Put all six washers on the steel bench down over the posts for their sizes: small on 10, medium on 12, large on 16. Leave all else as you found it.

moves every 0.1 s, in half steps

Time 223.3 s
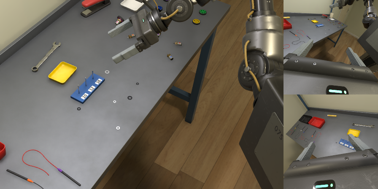C547 R491684465418554482484509598110e589630521 L506697335501524597600491502110e564699246

hold
R500494500 L500494500
R500480500e500482500 L500480500e500482500
R500462500e500464500 L500462500e500464500
R500448500e502450498 L500448500e500450500
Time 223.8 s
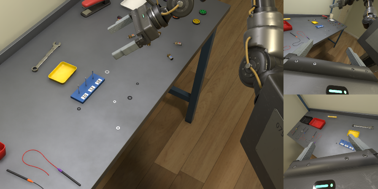C547 R490679465418554482484509598110e590626521 L506692335501524597600491502110e564696246

R502448500e503450496 L502448500e500450500
R500448500e503450496 L500448500e500452500
R500452500e500454500 L500452498e500454500
R500456500e498456502 L500456498e500456500
R500466500e493462505 L500466500e502460500
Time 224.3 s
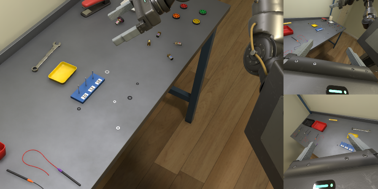C547 R491667465418554482484509598110e590614521 L506680334501524597600491502110e564684246

hold
hold
hold
hold
hold
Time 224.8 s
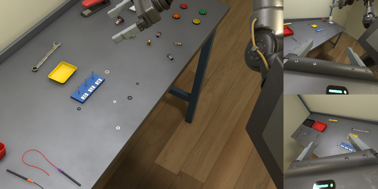C547 R490667465418554482484509598110e589612521 L506679335501524597600491502110e564682246

hold
R492524498500498498460
R481552494503496495460
R471582492506494489460
R465594493507492487460
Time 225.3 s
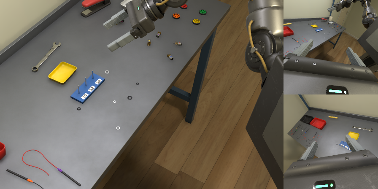C547 R487677464421558481481507598084e582616523 L506679335501524597600491502110e564682246

R463602492507490485460
R463602490508490483460e415550505
R465604491510490482460e413540494
R465604491510488482474e419534487
R464604488510488482500e417530478
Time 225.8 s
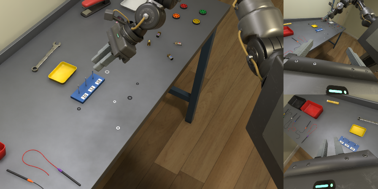C547 R478703462432570479473503596022e561627523 L506679335501524597600491502110e564681246

R463602490510488482500e416518470
R463602490510488482500
R463600490508488483500
R464598488507490485500
R462592488507492487500
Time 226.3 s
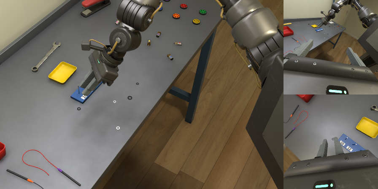C547 R468728460445581479465500594022e540631514 L506679335501524597600491502110e564681246

R464574488504494491500
R466554489503496495500
R479528494
hold
hold
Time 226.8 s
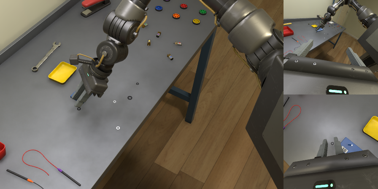C547 R463737458449583480463500593022e529635505 L506679335501524597600491502110e564681246

R500496498
hold
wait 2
R500498500
hold
hold
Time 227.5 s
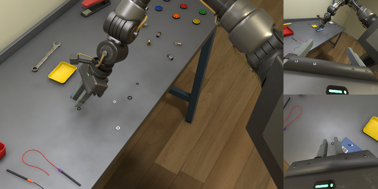C547 R463737458448583480463500593022e529634505 L506679335501524597600491502110e564681246

hold
R500518502
R502536502
R504542503
R502534502
R500522500
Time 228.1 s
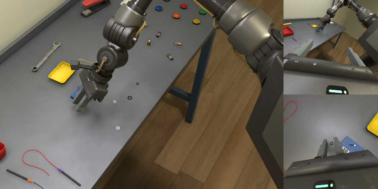C547 R463744459448583480463500593022e526638505 L506679335501524597600491502110e564681246

R500514500
hold
hold
R500504500
R500504500500500500487
hold
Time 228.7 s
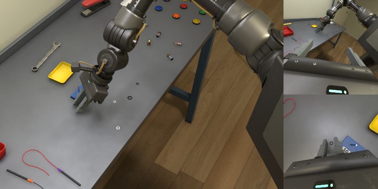C547 R463745459448583480463500593022e526640504 L507679335501524597600491502110e564681246

hold
hold
hold
hold
R500504502500500500497
R500504502500500500507
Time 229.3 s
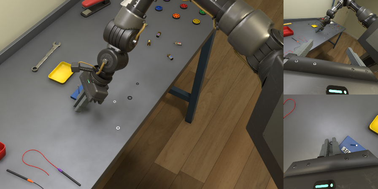C547 R463745458448583479463500593011e526640504 L507679335501524597600491502110e564681246

hold
R502504500
hold
hold
hold
R501482504500506498500
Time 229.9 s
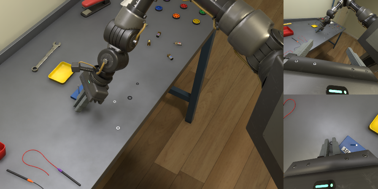C547 R463745458448583479463500593011e526640505 L507679335501524597600491502110e564681246

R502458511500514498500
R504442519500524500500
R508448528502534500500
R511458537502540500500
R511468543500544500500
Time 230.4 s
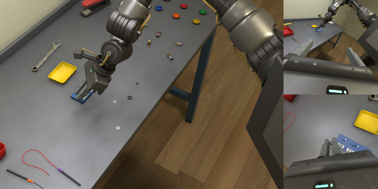C547 R464735464445583491484500599011e530632506 L507679335501524597600491502110e564681246

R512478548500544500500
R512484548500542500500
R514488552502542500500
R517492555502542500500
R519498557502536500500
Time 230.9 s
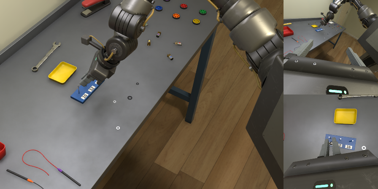C547 R468731476445583511519500598011e531628504 L506679335501524597600491502110e564681246

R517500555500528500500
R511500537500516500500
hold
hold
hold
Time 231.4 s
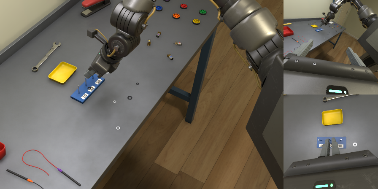C547 R470731483447583518532500595008e533627506 L506679335501524597600491502110e564681246

R500506498500512500514
R500514498500526500500
R499520494500534498500
R498520491500534498500
R498522489500528498500
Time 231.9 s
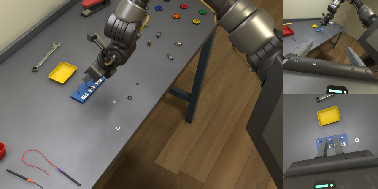C547 R470734482452583528549500587022e523626496 L506679335501524597600491502110e564681246

R498524491500520500500
R499518496
hold
hold
hold
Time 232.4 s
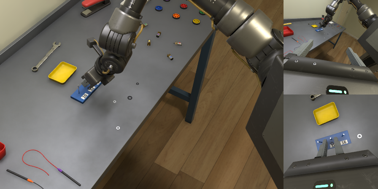C547 R469738481455583532557500582022e519628490 L506679335501524597600491502110e564681246

R502516500
R502532500
R500534500
R500520500
hold
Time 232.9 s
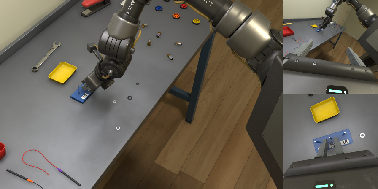C547 R469743481455583532557500582022e516632489 L506679335501524597600491502110e564681246

hold
R500500500500500500487
hold
hold
hold
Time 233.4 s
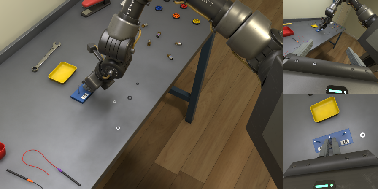C547 R470743481455583532557500582011e516632489 L506679335501524597600491502110e564681246

hold
R500500500500500500497
R500500500500500500507
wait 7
R502502500
hold
hold
R500476500
R500450500
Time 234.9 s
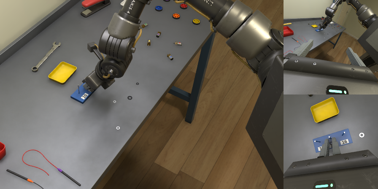C547 R469740481454583532557500582011e517631489 L506679335501524597600491502110e564681246

R500434500
R502442500
R503464505
R504488509
R504500511
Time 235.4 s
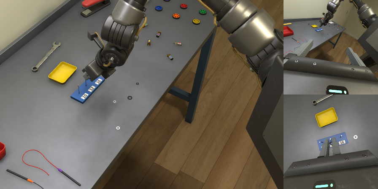C547 R470731482455583532557500582011e522623492 L506679335501524597600491502110e564681246

hold
hold
hold
hold
R485502503
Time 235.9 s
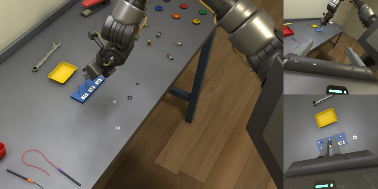C547 R470731483455583532557500582011e522624492 L506679335501524597600491502110e564681246

R474504507
R476506505
R489506502
R500510500
R502512500
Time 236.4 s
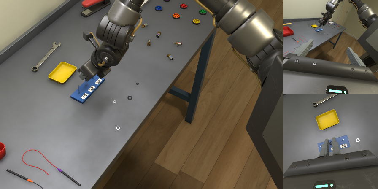C547 R467733484455583532557500582011e521625492 L506679335501524597600491502110e564681246

R502524502
R500534502
R500544500
R500542498
R500530498
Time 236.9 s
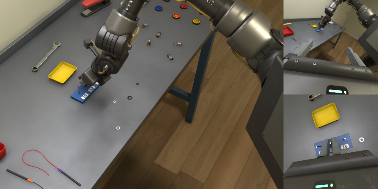C547 R467742484455583532557499582011e518631491 L506679335501524597600491502110e564681246

R500514500500500500515
R500504500
hold
hold
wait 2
R511474494
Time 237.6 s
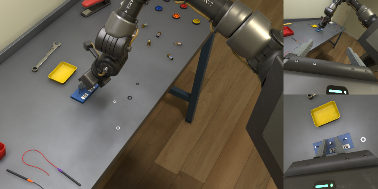C547 R467743484455583532557499582026e517632490 L506679335501524597600491502110e564681246

R524448485
R542426476498498500500
R559426474498494498500
R580446478499488496500
R598474482499484496500
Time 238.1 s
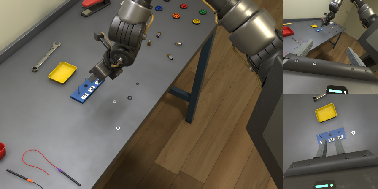C547 R478728479454584529553500585026e525620493 L507679334501524597600491502110e564681246

R610494482497480493500
R608506482495480493500
R595528485497480493500
R576552487497484493500
R546566493499488496500
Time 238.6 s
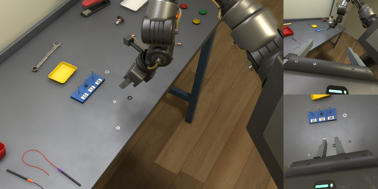C547 R502732475454587520539500592026e531623502 L507678335501524597600491502110e564681246

R519562498498492498500
R504538501
R500514500
R500500498
hold
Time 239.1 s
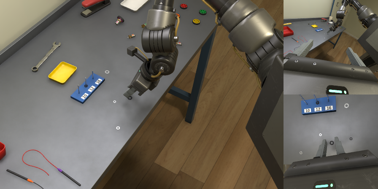C547 R504740475454587518536500593026e529632505 L506679335501524597600491502110e564681246

hold
R500518500
R500534500
R500534500
R500520500
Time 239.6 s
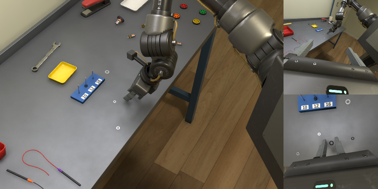C547 R504745475455587518536500593026e527636505 L506679335501524597600491502110e564681246

hold
hold
R500502498500500498487
hold
hold
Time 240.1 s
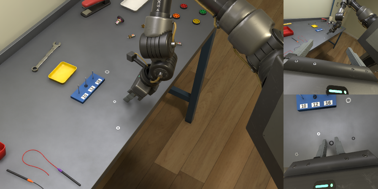C547 R504746474455587518536500593020e526636504 L506679335501524597600491502110e564681246

R502502502500500500500
R502502502
hold
R500502500500500500497
hold
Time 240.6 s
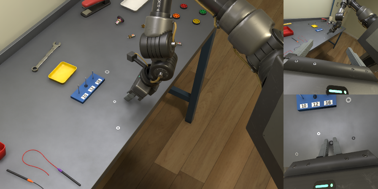C547 R504746474455587518536500593015e527636504 L507679335501524597600491502110e564681246

hold
hold
R492484507
R481468512
R462452523502502502500
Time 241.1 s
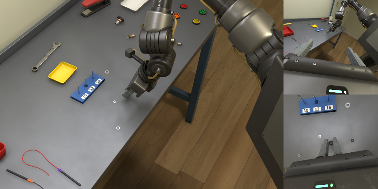C547 R502742476455587518536500593015e529634506 L506679335501524597600491502110e564681246

R446452534501502504500
R430456542503504507500
R422464549503504507500
R420472551505504507500
R423478547503502507500
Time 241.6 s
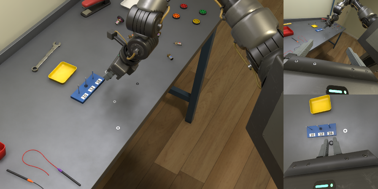C547 R484733486451585521539500592015e539631513 L506679335501524597600491502110e564681246

R434484539503502505500
R451490530
R472496517
R489498506500500502500
hold
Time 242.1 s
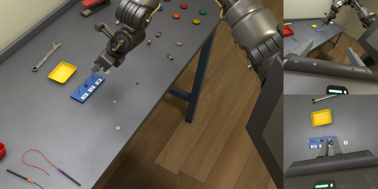C547 R475731492450584522539500592015e540632514 L506679335501524597600491502110e564681246

hold
hold
R485502501
R473504502
R477506503
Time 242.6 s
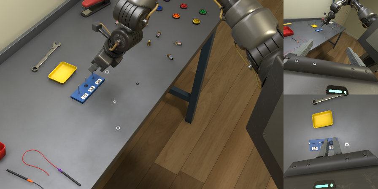C547 R472732492449583522539500592015e539632513 L506679335501524597600491502110e564681246

R489506502
R500508500
R500512500
R500524500
R500534500
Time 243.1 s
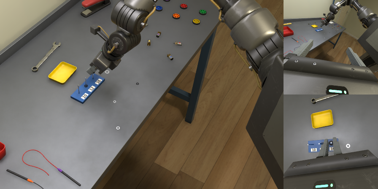C547 R472735492449583522539500592015e537634512 L506679335501524597600491502110e564681246

R500542500
R500542500
R500530500
R502516498500500500511
hold
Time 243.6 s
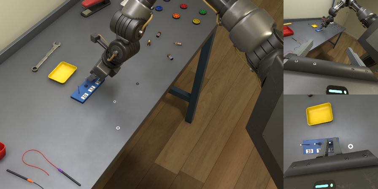C547 R472743492449583522539500592023e533638511 L506679335501524597600491502110e564681246

hold
hold
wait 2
R513476495
R526452493
R540436506500504500500
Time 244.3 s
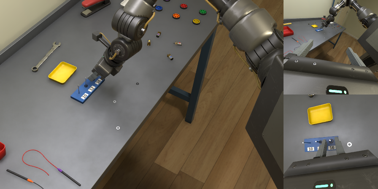C547 R474739491449583522539500592026e536636512 L506679335501524597600491502110e564681246

R547440528500508500500
R543476556500514500500e567518549
R532516572500518500500e558542547
R518546559500516498500e527548528
R508552532e498534508
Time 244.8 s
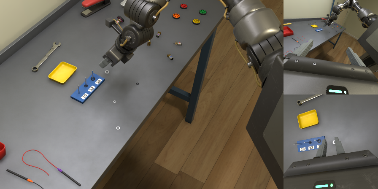C547 R483736503452584526549500587026e549640522 L507679335501524597600491502110e564681246

R504534509502504500500e492518500
R502514500
hold
hold
hold
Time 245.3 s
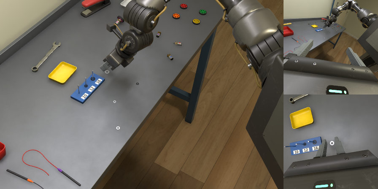C547 R483740504452583528550500586026e548643522 L506679335501524597600491502110e564681246

R500518500
R500534500
R502534500
R500518500
R500506500
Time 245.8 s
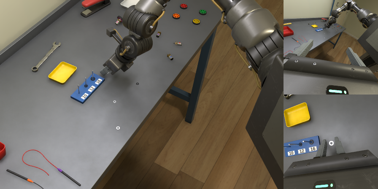C547 R483745504452583528550500586026e546645521 L506679335501524597600491502110e564681246

hold
hold
R502502500498500498487
hold
hold
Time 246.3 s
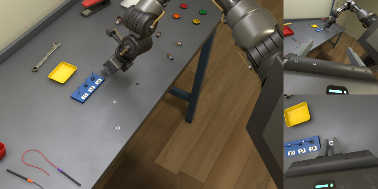C547 R483745504453584527550500586015e546645522 L506679335501524597600491502110e564681246

R500502502500500500497
hold
hold
R497480495502498500500
R491456486502496500500
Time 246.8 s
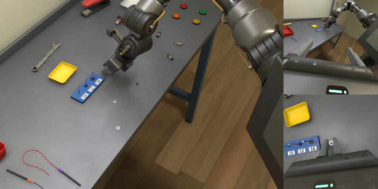C547 R483745504453584527550500587015e546645522 L506679335501524597600491502110e564681246

R478432467500488500500
R471428451500484500500
R467444444500484500500
R468470448502488500500
R480492467
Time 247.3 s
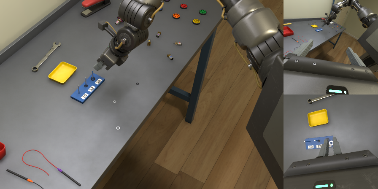C547 R477731493450583523540499591015e542634516 L507679335501524597600491502110e564681246

hold
hold
R502498500498500502500
hold
hold
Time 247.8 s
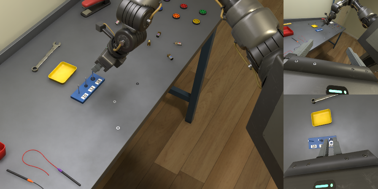C547 R476731492449583522540500592015e540633515 L506679335501524597600491502110e564681246

hold
R483502503
R471504504
R475506503
R490506500
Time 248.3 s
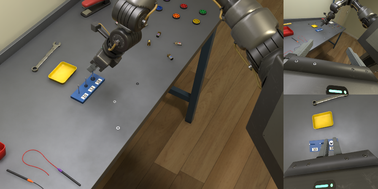C547 R472732492449583522540500592015e538633513 L506679335501524597600491502110e564681246

R500508500
R502512500
R502524500
R500534500
R500542500
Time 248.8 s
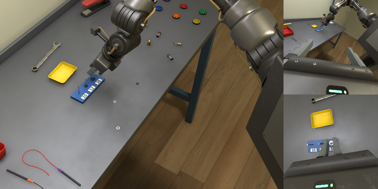C547 R472736492449583522540500592015e536636513 L506679335501524597600491502110e564681246

R500540500
R500528500
R500514500500500500507
hold
hold
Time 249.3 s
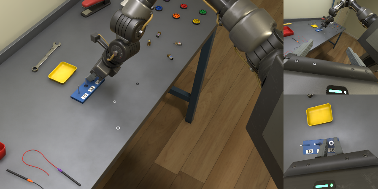C547 R472742492449583522540500592022e534639512 L506679335501524597600491502110e564681246

hold
hold
hold
R518478492
R535458479500498500500
R549452451500490500500
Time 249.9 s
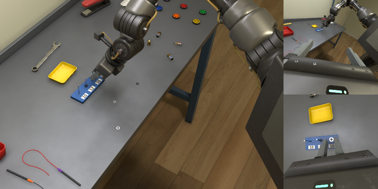C547 R476737490449583521539500592022e536637513 L506679335501524597600491502110e564681246

R552466427500482498500
R546486409501472496500
R536500405501464494500
R531508410499460494500
R530506414499460494500
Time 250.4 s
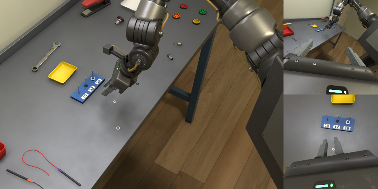C547 R486735468448585508513499599022e532632508 L506679334501524597600491502110e564681246

R530506416499460496500
R530508414499460496500
R531510410497460493500
R531512410497464493500
R529518420499472496500
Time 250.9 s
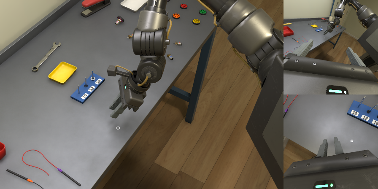C547 R493738447452587491481500598022e525632501 L506679335501524597600491502110e564681246

R523522437498482498500
R514516462
hold
hold
hold
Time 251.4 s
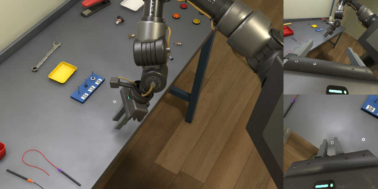C547 R496740441453587488476500597022e519633494 L506679335501524597600491502110e564681246

R500500502
R500504500
R500518502
R500532502
R500532502
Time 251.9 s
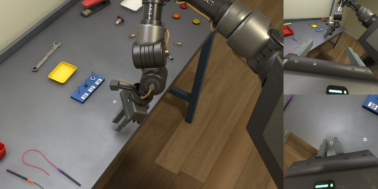C547 R495744441453587488476500597022e518636495 L506679335501524597600491502110e564681246

R500520500500498500500
hold
hold
hold
R500502500500500500488
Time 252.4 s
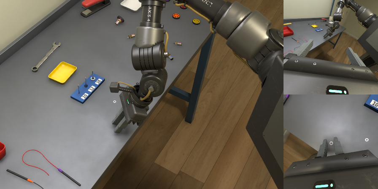C547 R495746441453587488475500597021e518639495 L506679335501524597600491502110e564681246

hold
hold
R500504500500500500497
hold
hold
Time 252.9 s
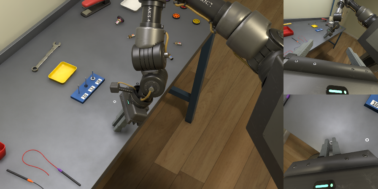C547 R495746441452587488475500597011e518639495 L507679335501524597600491502110e564681246

R495484513500502498500
R486466528500508500500
R469454551500518502500
R456458572501528504500
R448466583501536504500
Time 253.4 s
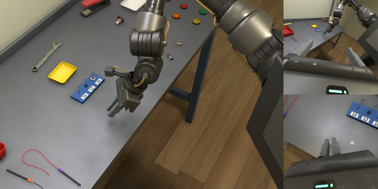C547 R489738452450586494489500599011e525633501 L507679335501524597600491502110e564681246

R449474587501540504500
R449480585501540504500
R449480587503540507500
R448482589503538507500
R448482589501536506500
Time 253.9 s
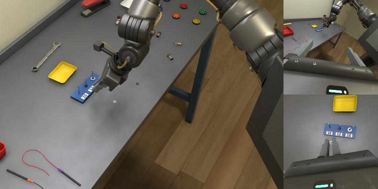C547 R476733473447584512521500598011e531630505 L506679335501524597600491502110e564681246

R455488578501528504500
R463490560502520502500
R480494535
hold
R500498502
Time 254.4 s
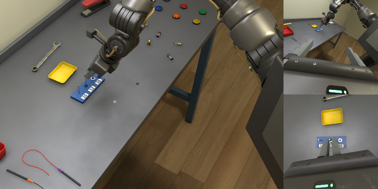C547 R470731483448583518532500595011e533630508 L506679335501524597600491502110e564681246

R500500500500500502500
hold
hold
R488500498
R478502497
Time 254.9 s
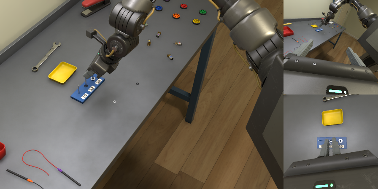C547 R469731483447583518532500595011e533630508 L506679335501524597600491502110e564681246

R480506498
R490508500
R498510500
R502512500
R502524500
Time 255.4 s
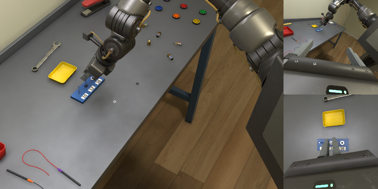C547 R467734483447583518532500595011e531631506 L506679335501524597600491502110e564681246

R500534500
R500540500
R500540500
R502528500
R500514500500500500509
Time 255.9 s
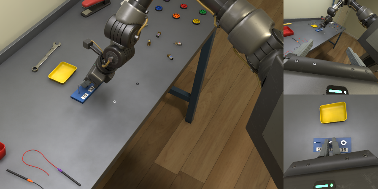C547 R467742483447583518532500595011e527636505 L506679335501524597600491502110e564681246

hold
hold
hold
hold
hold
R520478494
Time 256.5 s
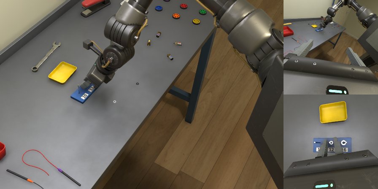C547 R467742483448583518532500595020e527636505 L506679335501524597600491502110e564681246

R543456491
R574454497500504498500
R598468510498510498500
R612490524497518493500
R614506530497524493500
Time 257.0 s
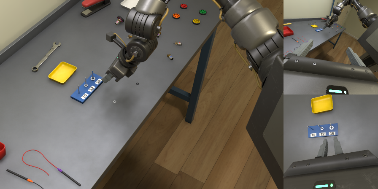C547 R487735485451585521539500592020e537632512 L507679335501524597600491502110e564681246

R611516534498526491500
R611520534498524491500
R592522528497518493500
R571524521
R540518515500506498500
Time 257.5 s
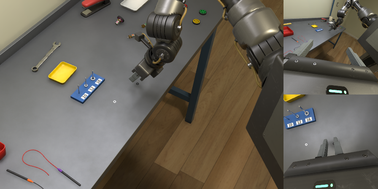C547 R509740491458587525552500585020e545635519 L507679335501524597600491502110e564681246

hold
hold
hold
hold
R502518500
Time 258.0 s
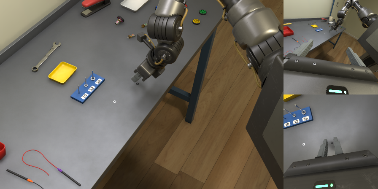C547 R510740492459587526553500585020e545636519 L506679335501524597600491502110e564681246

R500534500
R500534500
R498520500
hold
hold
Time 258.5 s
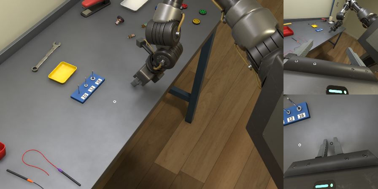C547 R510746492459587526553500585020e544641519 L506679335501524597600491502110e564681246

R502502500500500500489
hold
hold
R502502500498498500497
hold
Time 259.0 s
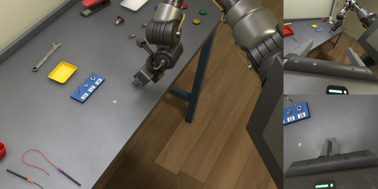C547 R510746492458587526553500585009e544641520 L506679335501524597600491502110e564681246

hold
hold
hold
R488484498
R475466493502498500500
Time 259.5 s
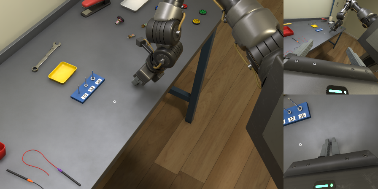C547 R509744491458587526553500585009e545641520 L506679335501524597600491502110e564681246

R449454481502492502500
R427458470502486502500
R407464464501482504500
R401472465503478505500
R401478465503476507500
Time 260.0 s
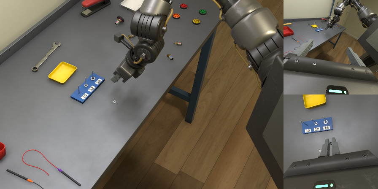C547 R490735484453586521541500591009e538632512 L506679335501524597600491502110e564681246

R402480463501478506500
R402480463501478506500
R405482464501482504500
R421486469501486504500
R439492477502490502500
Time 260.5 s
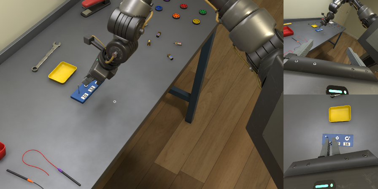C547 R468732476447584515527500596009e529629504 L506679335501524597600491502110e564681246

R468496487
hold
hold
hold
R500500500
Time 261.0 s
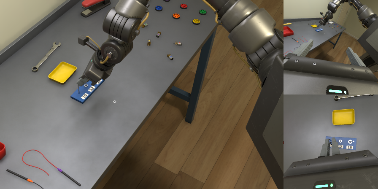C547 R465731475447583514525499597009e527629502 L506679335501524597600491502110e564681246

R492500500
R480502500
R476504499
R484506499
R496508499
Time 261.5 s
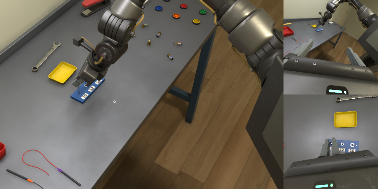C547 R461732474447583514525499597009e525630500 L506679335501524597600491502110e564681246

R502510500
R502518500
R500530500
R500538500
R500544500
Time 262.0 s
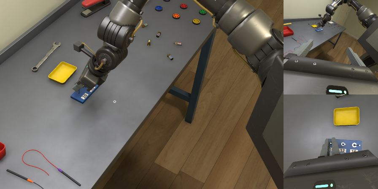C547 R461739474447583514525499597009e523633499 L506679335501524597600491502110e564681246

R500536500
R500522500
R500508500500500502511
hold
R502502500
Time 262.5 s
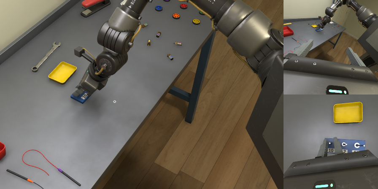C547 R461743475446583514525500597020e522636498 L506679335501524597600491502110e564681246

hold
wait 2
R513472497
R528446494
R550422488
R568424486498502498500
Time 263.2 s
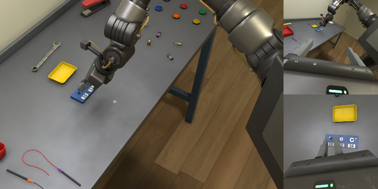C547 R468732473446583514525500597020e526631501 L506679335501524597600491502110e564681246

R590446482499502496500
R604478483
R603520485501504496500
R586548488499504496500
R553564493
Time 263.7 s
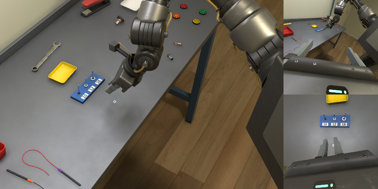C547 R490733469449585514527500596020e529626502 L507679335501524597600491502110e564681246

R521562498
R504542501500500498500
hold
hold
hold
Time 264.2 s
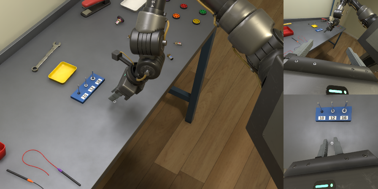C547 R491740469449585515527500596020e525632501 L506679335501524597600491502110e564681246

hold
R500518500
R500534500
R500534500
R500520500
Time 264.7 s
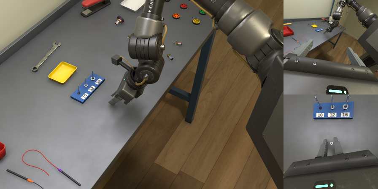C547 R491745469450585515527500596020e524636501 L506679335501524597600491502110e564681246

hold
hold
R502502500500500500489
hold
hold
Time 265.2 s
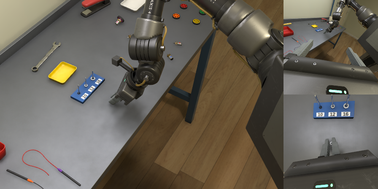C547 R491745469449585515527500596009e523637501 L506679334501524597600491502110e564681246

hold
R500502502500500500497
hold
hold
R491482502
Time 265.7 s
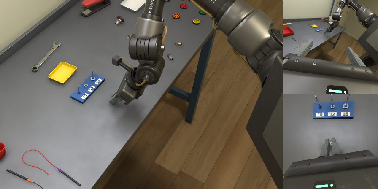C547 R491745469449585514527500596009e524637501 L506679335501524597600491502110e564681246

R478462506
R451442510
R432438514502498502500
R410446518501498504500
R406462521501498504500
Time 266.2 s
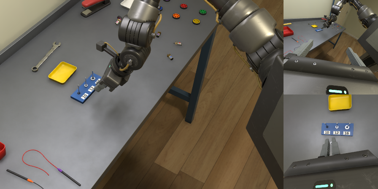C547 R476733472448584514526500596009e529629503 L507679335501524597600491502110e564681246

R412480518501498504500
R432490514
R462496506
hold
R500500500
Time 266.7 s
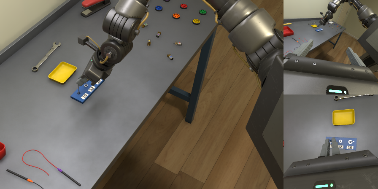C547 R465731475446583514526500597008e527629502 L506679335501524597600491502110e564681246

hold
hold
hold
R488502499
R476502499
R478504497
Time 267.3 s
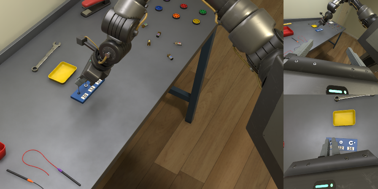C547 R463732475446583514526500597008e526629501 L506679335501524597600491502110e564681246

R488506498
R498510500
R500512500
R502522500
R500534500
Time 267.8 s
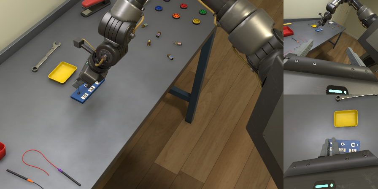C547 R461734474446583514526500597008e525631500 L506679335501524597600491502110e564681246

R500542500
R500540500
R502528500
R504518503500500500516
R502514502
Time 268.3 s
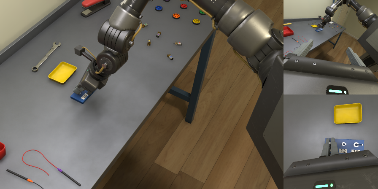C547 R461742474446583514526500597004e522636499 L507679334501524597600491502110e564681246

hold
hold
hold
hold
hold
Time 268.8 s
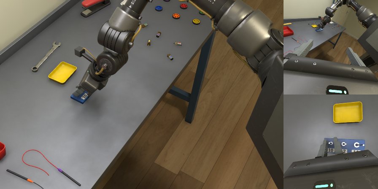C547 R461743475446583514526500597020e522636499 L506679335501524597600491502110e564681246

R517476495
R537450489500500500540e528472520
R557424483500500500540e540454523
R569416482500500500540
R576414481500500500540
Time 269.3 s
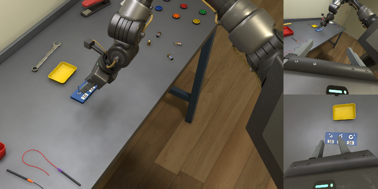C547 R471730472446583514525500597051e528629503 L506679335501524597600491502110e564681246

R578420480500500500528
R567434481
R554448487
R530470494
R513488499
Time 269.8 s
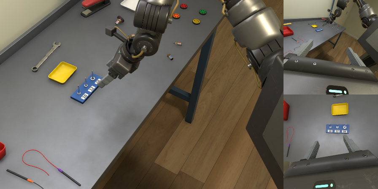C547 R485716468445583514525501597079e537617503 L507679335501524597600491502110e564681246

hold
hold
hold
hold
hold
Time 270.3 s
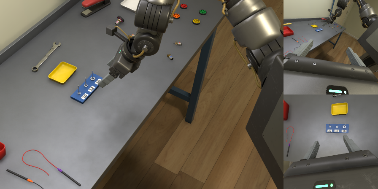C547 R486715468446583514525500597079e537616503 L506679335501524597600491502110e564681246

hold
hold
hold
hold
hold
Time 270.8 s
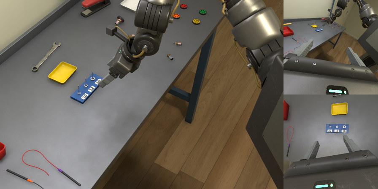C547 R486716468446583514525500597079e537616503 L506679335501524597600491502110e564681246

hold
hold
hold
hold
hold
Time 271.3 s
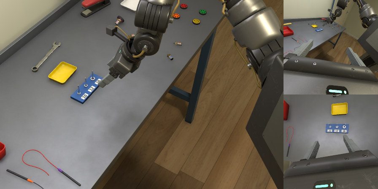C547 R486715468446583514525500597079e537616503 L506679335501524597600491502110e564681246

done
